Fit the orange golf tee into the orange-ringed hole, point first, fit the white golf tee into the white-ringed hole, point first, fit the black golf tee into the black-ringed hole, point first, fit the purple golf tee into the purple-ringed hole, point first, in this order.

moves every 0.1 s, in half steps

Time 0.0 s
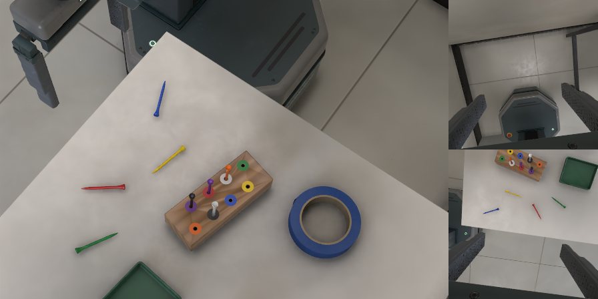C566 R467701369500600500442500419128e546641395 L637711445500600500442500419128e660679519

R500498503500500500484 L500498503
R513504501
R534514493500500500483
R563530484
R588542477500500500484
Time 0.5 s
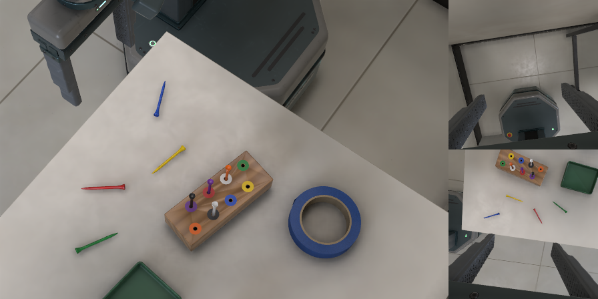C566 R473704368500600500442500419083e550643396 L637711445500600500442500418128e660679519

R609552472
R616556470500500500484
R620558468 L499498504
R619560470499500499485
R616566470
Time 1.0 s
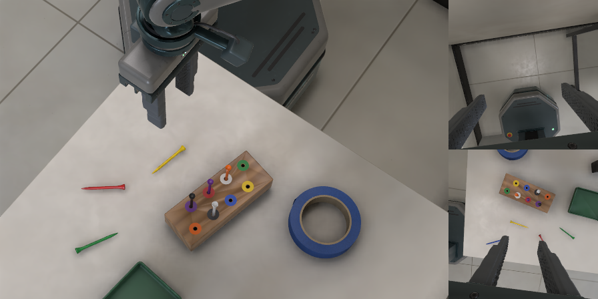C566 R496716361499600500442500419050e567655403 L637711445500600500442500419128e660679519

R609576472499500499484
R595590475
R578604479499500499487
R557608487
R536606492
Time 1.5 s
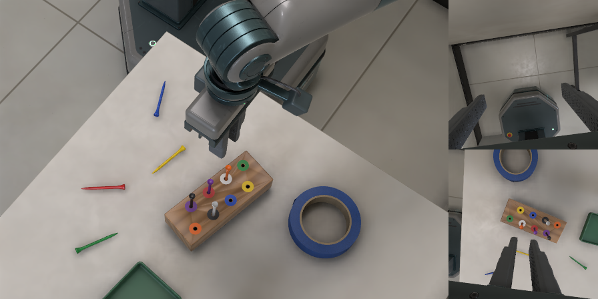C566 R513735356500600500442500419021e579670408 L637711445500600500442500418128e660679519

R518590498
R508570500
R503546503
R500524503500500500500
hold
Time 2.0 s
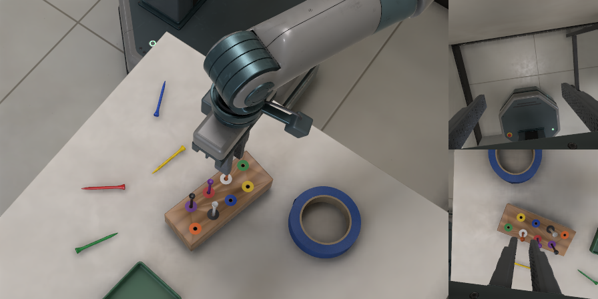C566 R515747356500600500442500419021e581679409 L637711445500600500442500419128e660678519

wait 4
R499496504
R499494504
hold
R499494504
hold
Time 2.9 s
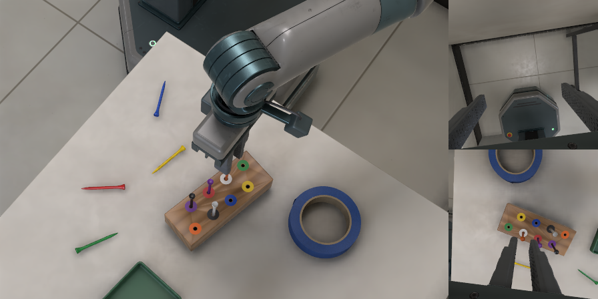C566 R515747356500600500442500419021e581679409 L637711445500600500442500418128e660679519

hold
hold
R500516503
R500534503
R499548504
R499548504
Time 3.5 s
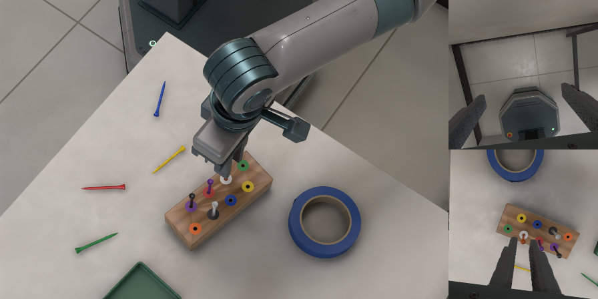C566 R515752356500600500442500419021e581682408 L637711445500600500442500419128e660679519

R499538504
R497524503
R500512503
hold
R500500503
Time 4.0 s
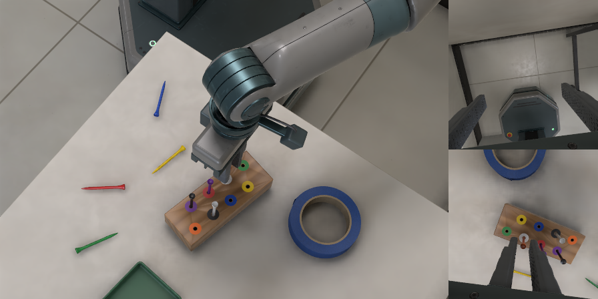C566 R515757356500600500442500419021e582686408 L637711445500600500442500419128e660679519

R500498503500500500479
hold
hold
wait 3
R499482501
R499464501
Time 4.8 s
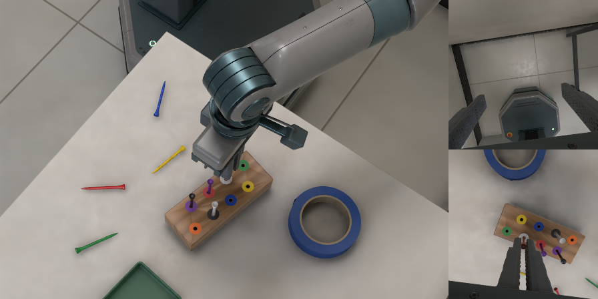C566 R515756356500600500442500419008e582685408 L637711445500600500442500418128e660679519

R499436501
R497414500
R489400488
R479402470
R464430444
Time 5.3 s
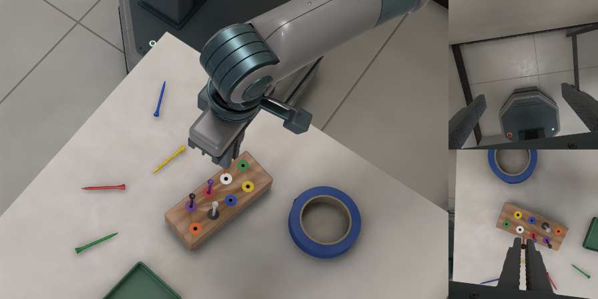C566 R513739353500600500442500419008e579676407 L637711445500600500442500418128e660679519

R454462426
R451486420
R454496426
R464498441
R472498456
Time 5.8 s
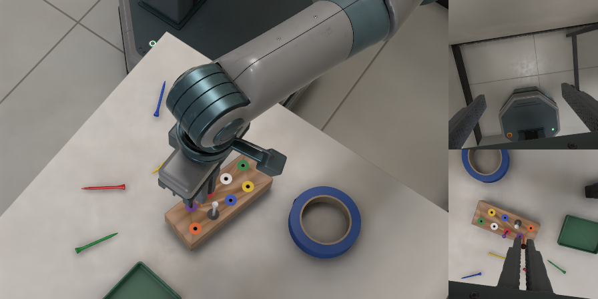C566 R505737339500600501442501419008e567673396 L637711445500600500442500419128e660679519

R483496474
hold
hold
hold
hold
R499522501
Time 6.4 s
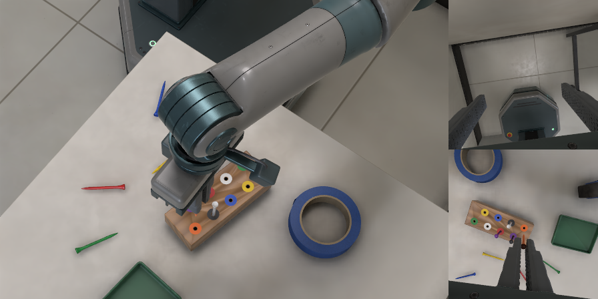C566 R503737336500600500442500419008e565673394 L637711445500600500442500418128e660679519

R499546501
R499564501e504538496
R499564501e504534498
R500550503e504530498
R499536504
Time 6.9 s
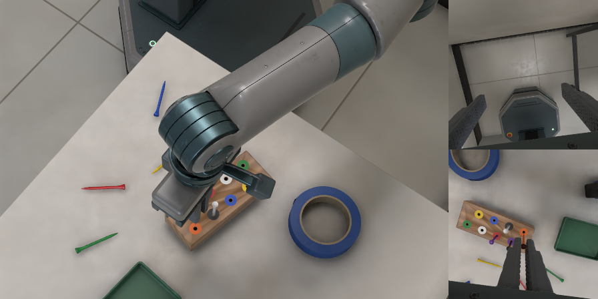C566 R503747336500600500442500419008e565679393 L637711445500600500442500419128e660679519

R500524503
R499522504
R500522503
R499524501
R499524501
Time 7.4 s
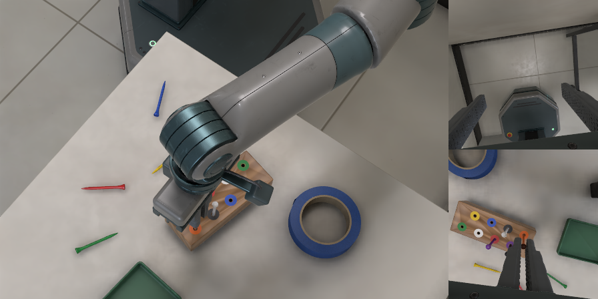C566 R503753336500600500442500419008e565683393 L637711445500600500442500418128e660678519

R500524503
R500518503
R500514503
hold
hold
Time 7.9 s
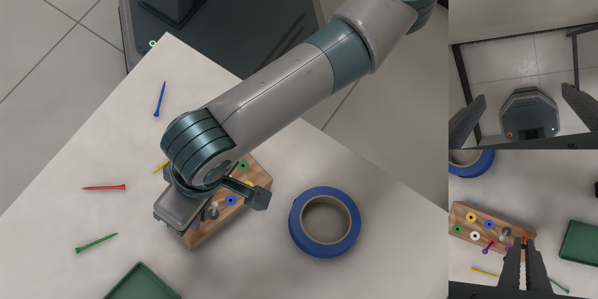C566 R503757336500600500442500419008e565685393 L637711445500600500442500418128e660678519

hold
R500500503500500500513
hold
hold
hold
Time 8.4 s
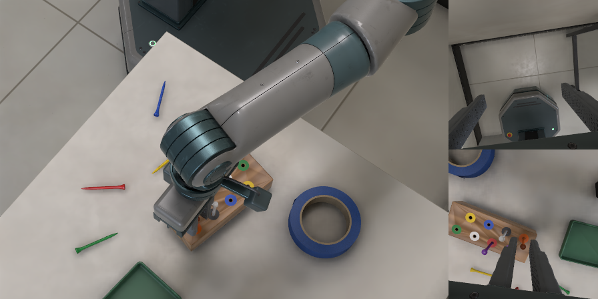C566 R503757336500600500442500419021e565685393 L637711445500600500442500419128e660678519

R499484504
R497466503
R508452510
R524448521
R537456531
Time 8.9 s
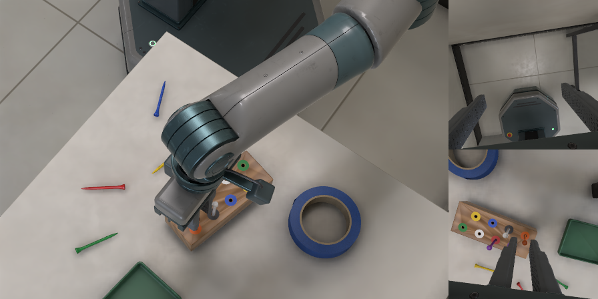C566 R504752337500600500442500419021e567682394 L637711445500600500442500418128e660678519

R540472533
R531488528
R518496519
hold
hold
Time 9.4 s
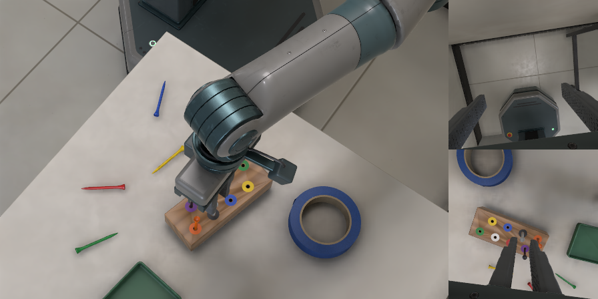C566 R510749341500600500442500419021e572681399 L637711445500600500442500419128e660678519

hold
hold
R500514503
R500530503
R500540503
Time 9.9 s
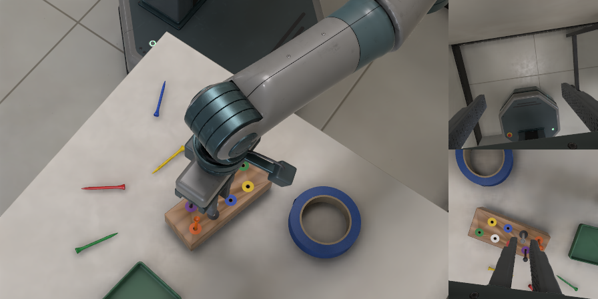C566 R510752341500600500442500419021e572682399 L637711445500600500442500418128e660678519

R500540503
R500530503
R499520504e501508501
R500510503e500502500
hold
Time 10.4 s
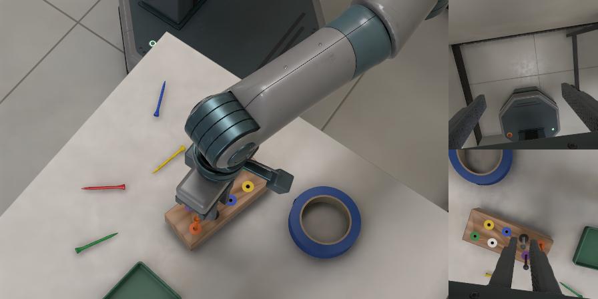C566 R510757341500600500442500419021e572685399 L637711445500600500442500418128e660679519

hold
R497498503500500500479
hold
hold
hold
R500498503
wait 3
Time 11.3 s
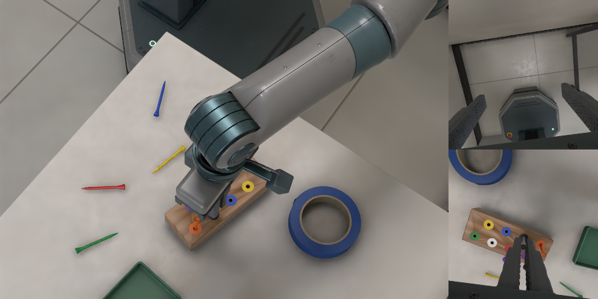C566 R510757341500600500442500419008e572685398 L637711445500600500442500419128e660679519

R500482503
R500462503
R500430503
R500406506
R507398522
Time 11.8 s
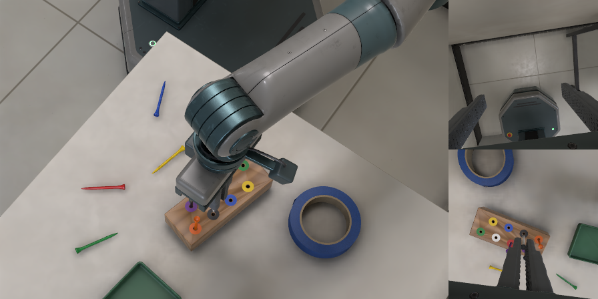C566 R510747342500600500442500419008e572680399 L637711445500600500442500418128e660679519

R512406543
R520436564
R524466572500500500500
R522488568
R517496556
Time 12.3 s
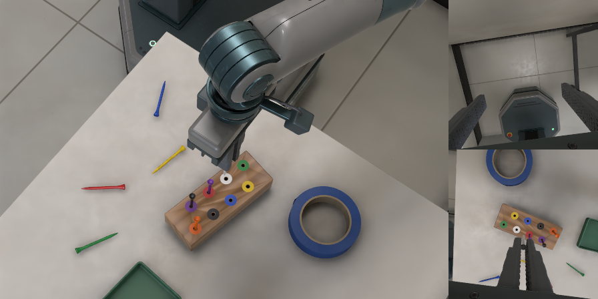C566 R514737353500600500442500419008e578673407 L637711445500600500442500418128e660679519

R510498536
R505498521
hold
hold
hold
R500522503
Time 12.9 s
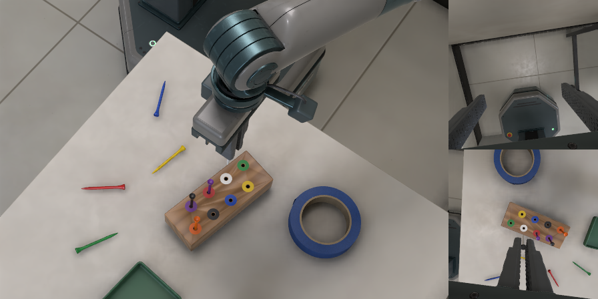C566 R515737356500600500442500419008e581673409 L637711445500600500442500419128e660679519

R500544503
R500562503
R500564503
R499552501
R499538504
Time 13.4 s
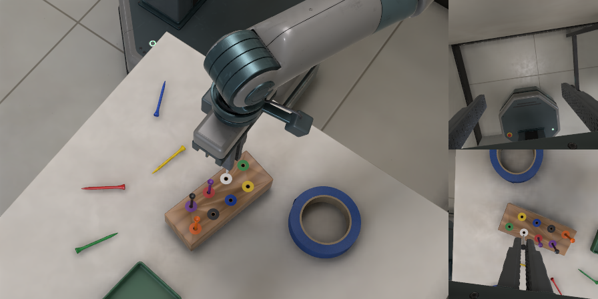C566 R515748356500600501442500419008e581680409 L637711445500600500442500418128e660679519

R499524504
R500520503
R500522503
R499526501
R499526501
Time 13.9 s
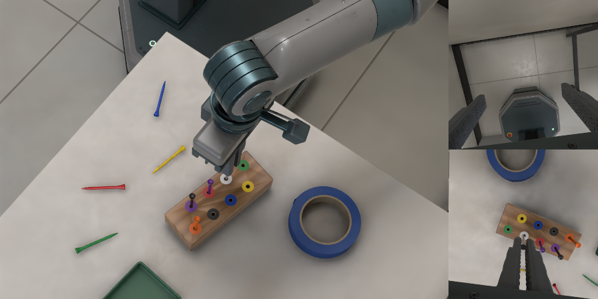C566 R515753356500600500442500419008e582683408 L637711445500600500442500418128e660679519

R499524501
R500518503
R500512503
hold
hold
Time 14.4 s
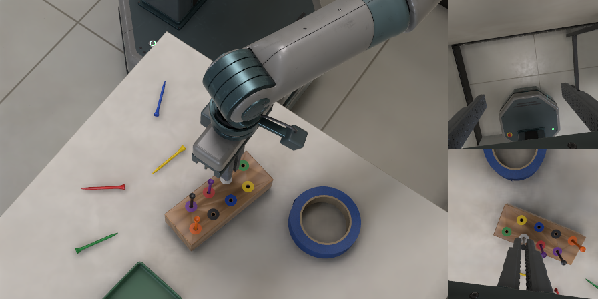C566 R515757356500600500442500419008e582686408 L637711445500600500442500418128e660679519

hold
R500500503500500500513
hold
hold
hold
R497486503
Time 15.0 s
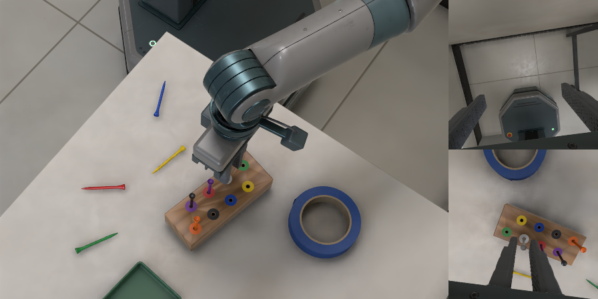C566 R515758356500600500442500419021e582686408 L637711445500600500442500419128e660679519

R497468503
R488452492
R468446476e470460473
R447454457e451466453
R434472448e439478442
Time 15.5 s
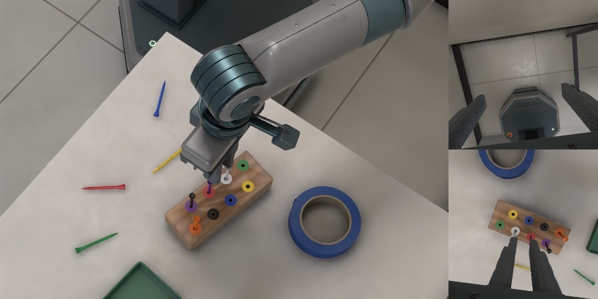C566 R510749352500600500442500419021e578681405 L637711445500600500442500418128e660679519

R436486448e440494444
R447496457
R463496472
R479498487
hold
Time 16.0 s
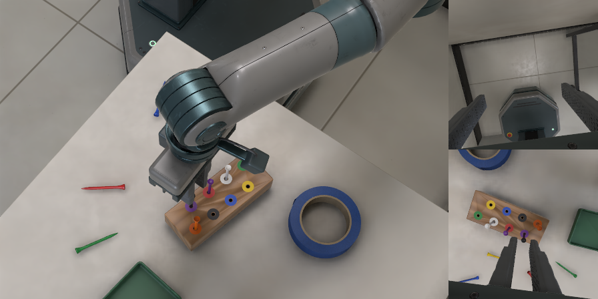C566 R501749345500600501442501419021e569679396 L637711445500600500442500418128e660679519

hold
hold
R499514501
R499530501
R499540501
R499540501
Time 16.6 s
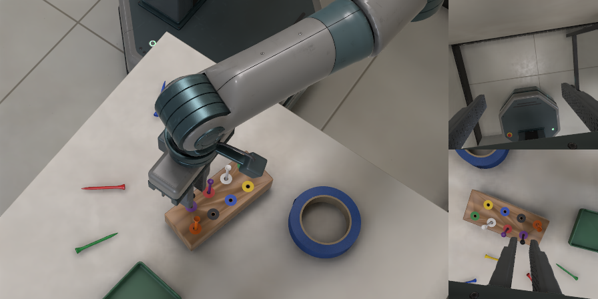C566 R501753344500600500442500419021e568682395 L637711445500600500442500419128e660679519

R499530501
R500520503
hold
hold
hold
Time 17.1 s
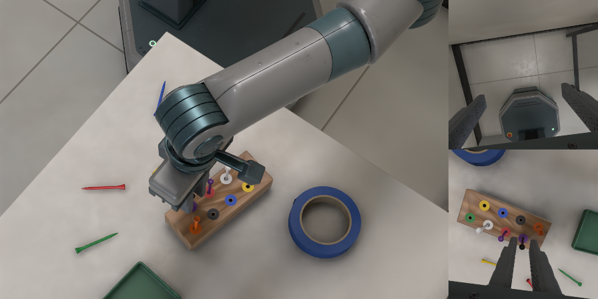C566 R501757344500600500442500419021e568685395 L637711445500600500442500419128e660679519

R500498503500500500479
hold
hold
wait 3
R499484501
R499470501
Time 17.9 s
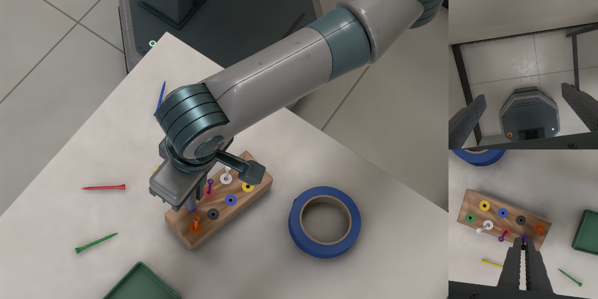C566 R501757344500600501442500419008e569685395 L637711445500600500442500418128e660679519

R499444501
R500424503
R504410501
R511408499
R527426494
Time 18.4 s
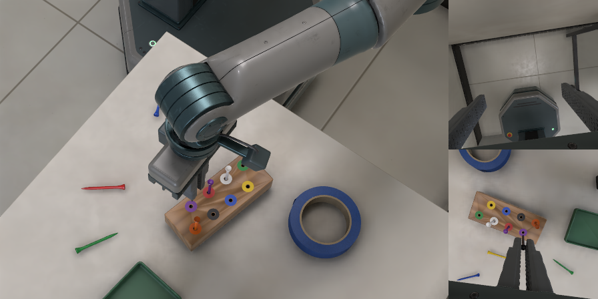C566 R502743344500600500442500419008e568677396 L637711445500600500442500419128e660679519

R539450489
R545474486
R540488488
hold
R513496498499500499500
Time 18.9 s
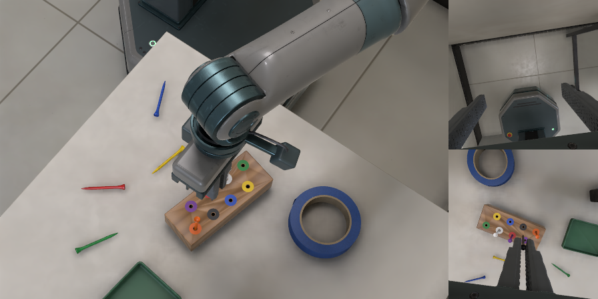C566 R509737341500600501442500419008e571674399 L637711445500600500442500418128e660679519

hold
hold
R500498503
hold
hold
R499522501
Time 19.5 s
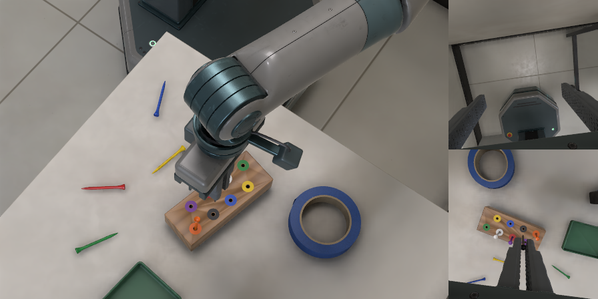C566 R510737341500600500442500419008e571674399 L637711445500600500442500419128e660679519

R499544501
R497562503
R499564501
R499550504
R500536503
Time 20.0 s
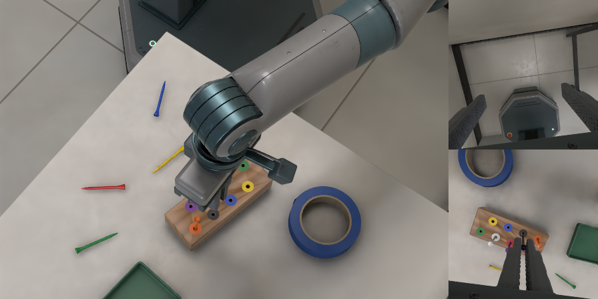C566 R510749341500600500442500419008e572681399 L637711445500600500442500418128e660679519

R500524503
R500522503
R500522503e501510501
R500524503
R500524503
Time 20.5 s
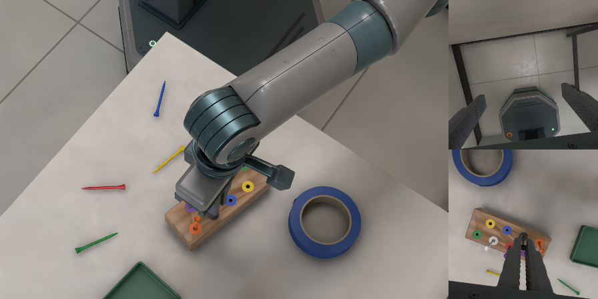C566 R510754341500600500442500419008e572683398 L637711445500600500442500418128e660679519

R497522503
R499518504
R500514503
hold
hold
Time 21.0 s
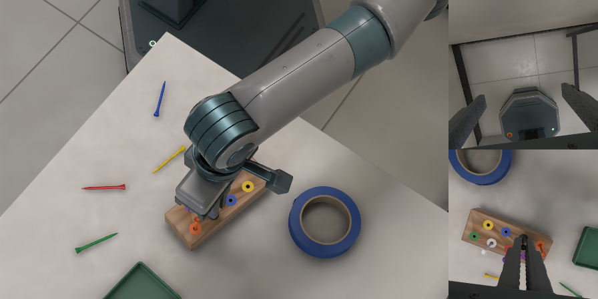C566 R510757341500600500442500419008e572686398 L637711445500600500442500418128e660679519

hold
R499500501500500500513
hold
hold
hold
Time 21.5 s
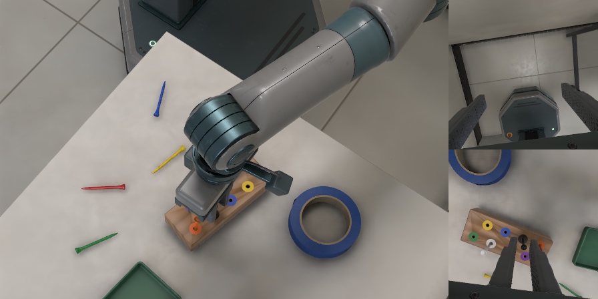C566 R510758341500600500442500419021e572686398 L637711445500600500442500418128e660679519

R499486504
R499466504
R498450514
R495446533
R491456549
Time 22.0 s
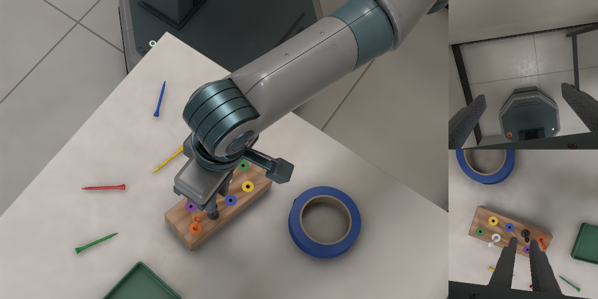C566 R509751344500600500442500419021e572682399 L637711445500600500442500418128e660679519

R492472554
R494486546
hold
hold
hold
R499498504
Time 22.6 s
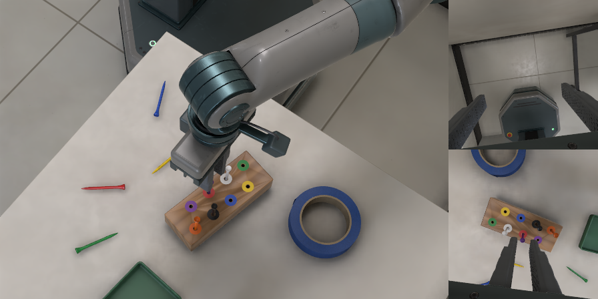C566 R508749350500600500442500419021e575680402 L637711445500600500442500419128e660679519

hold
R500500503
R500514503
R500528503
R497538503
R497540503
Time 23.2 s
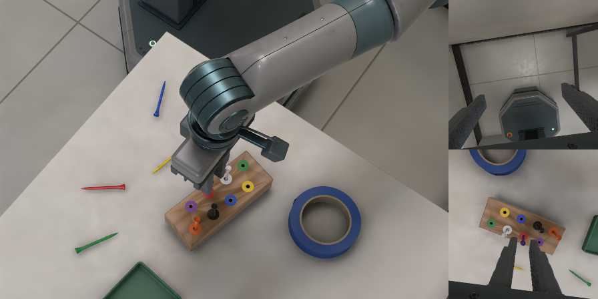C566 R508753350500600500442500419021e575683402 L637711445500600500442500418128e660679519

R497532503
R500520503
R500510503
hold
hold
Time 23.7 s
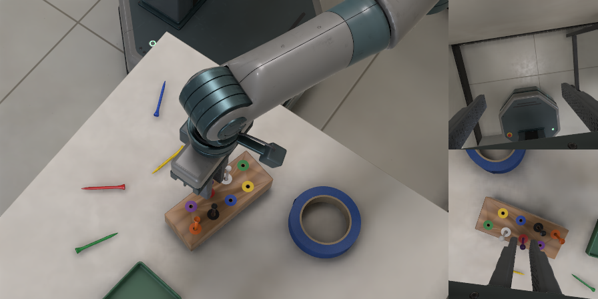C566 R508757350500600500442500419021e575686401 L637711445500600500442500418128e660679519

R500498503500500500479
hold
hold
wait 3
R500484503
R500468503
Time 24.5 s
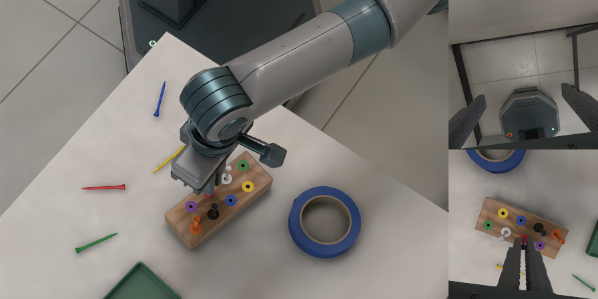C566 R508757350500600500442500419008e575686401 L637711445500600500442500418128e660679519

R499444501
R497424503
R494410500
R490410496
R479426484
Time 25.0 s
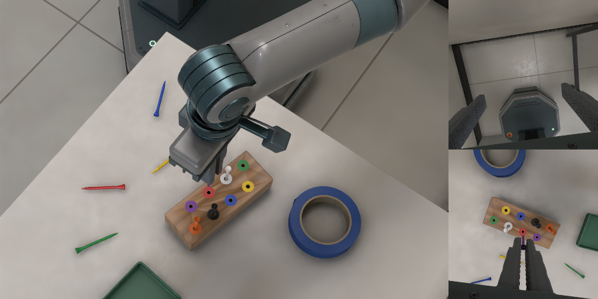C566 R508743350500600500442500419008e574677402 L637711445500600500442500418128e660679519

R468450476
R463474472
R466488475
R478494483
hold
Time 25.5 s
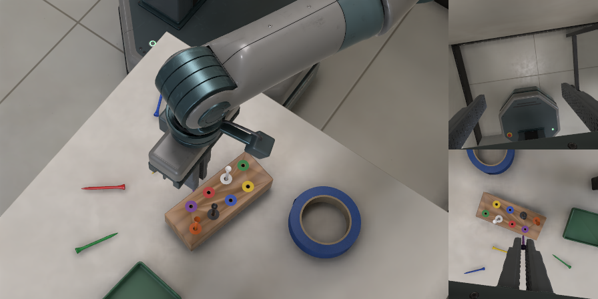C566 R502737345500600501442501419008e568673397 L637711445500600500442500419128e660679519

hold
hold
hold
hold
R499522504
R500544503e503524497
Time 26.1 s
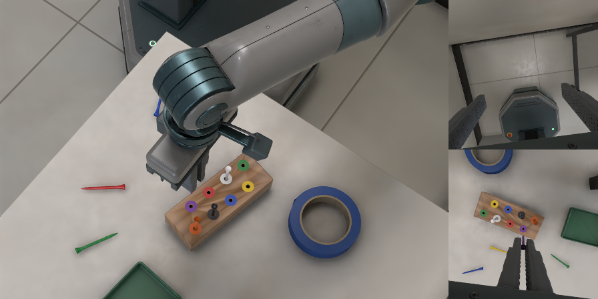C566 R501738344500600500442500419008e568674396 L637711445500600500442500418128e660679519

R500562503
R500564503
R497552503
R499538504
R499526504
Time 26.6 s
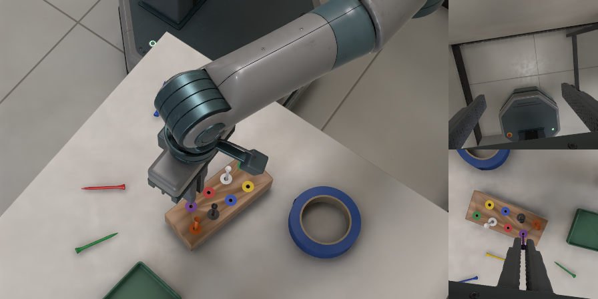C566 R501749344500600500442500419008e568680396 L637711445500600500442500419128e660679519

R500522503
R500522503
R500524503
R499524501
R500522503
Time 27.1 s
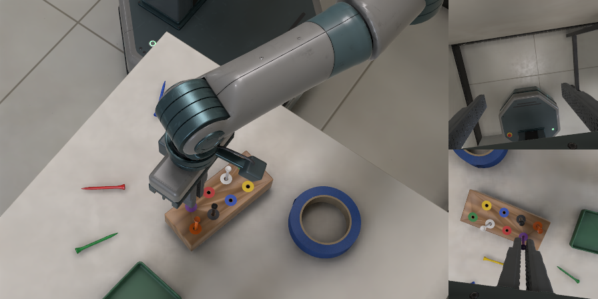C566 R501755344500600500442500419008e568683396 L637711445500600500442500418128e660679519

R500518503
R500512503
hold
hold
R499500501
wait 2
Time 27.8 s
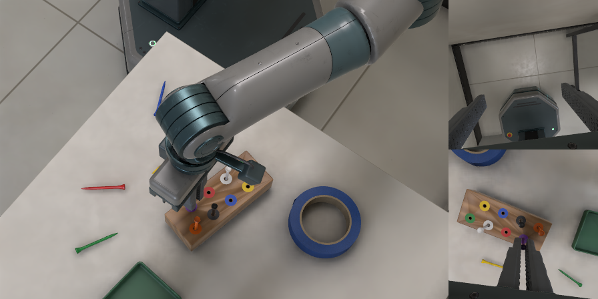C566 R501757344500600500442500419008e568685395 L637711445500600500442500418128e660679519

R499500501500500500513
hold
hold
hold
R499488504
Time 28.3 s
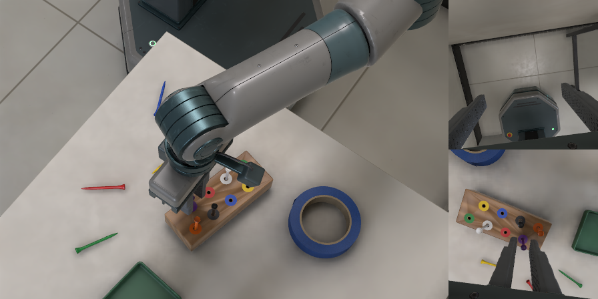C566 R501758344500600501442501419021e568685395 L637711445500600500442500419128e660679519

R499472504
R499450504
R499424504
R495408509500500500529
R485398514
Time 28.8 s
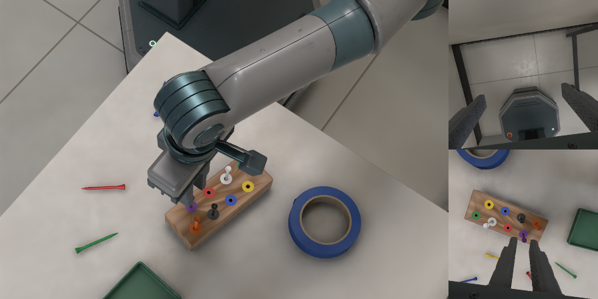C566 R501748344500600500442500419023e568679396 L637711445500600500442500418128e660679519

R477404520500500500540
R467418524500500500538
R469436526500500500540
R471450523500500500539
R478466518
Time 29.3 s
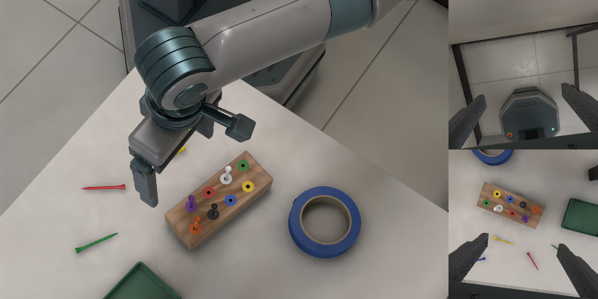C566 R496732348500600500442500419128e565670396 L637711445500600500442500418128e660679519

hold
hold
hold
hold
hold
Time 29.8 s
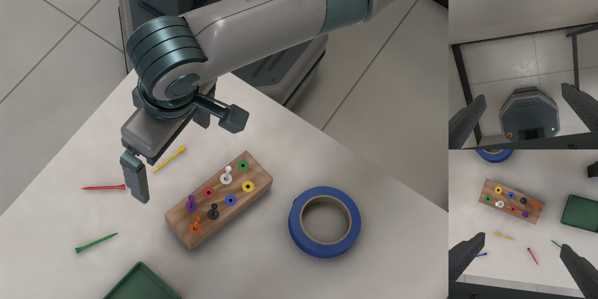C566 R494730349500600500442500419128e565668396 L637711445500600500442500418128e660679519

hold
hold
hold
hold
hold
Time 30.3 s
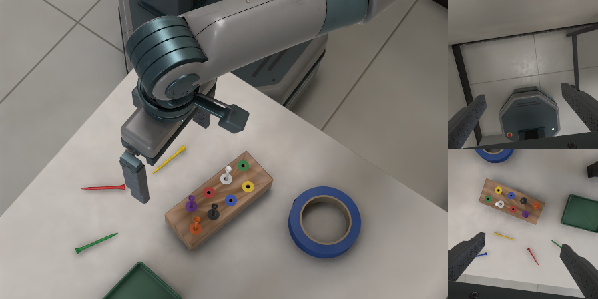C566 R494730349500600500442500419128e565668396 L637711445500600500442500419128e660679519

hold
hold
hold
hold
hold
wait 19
done
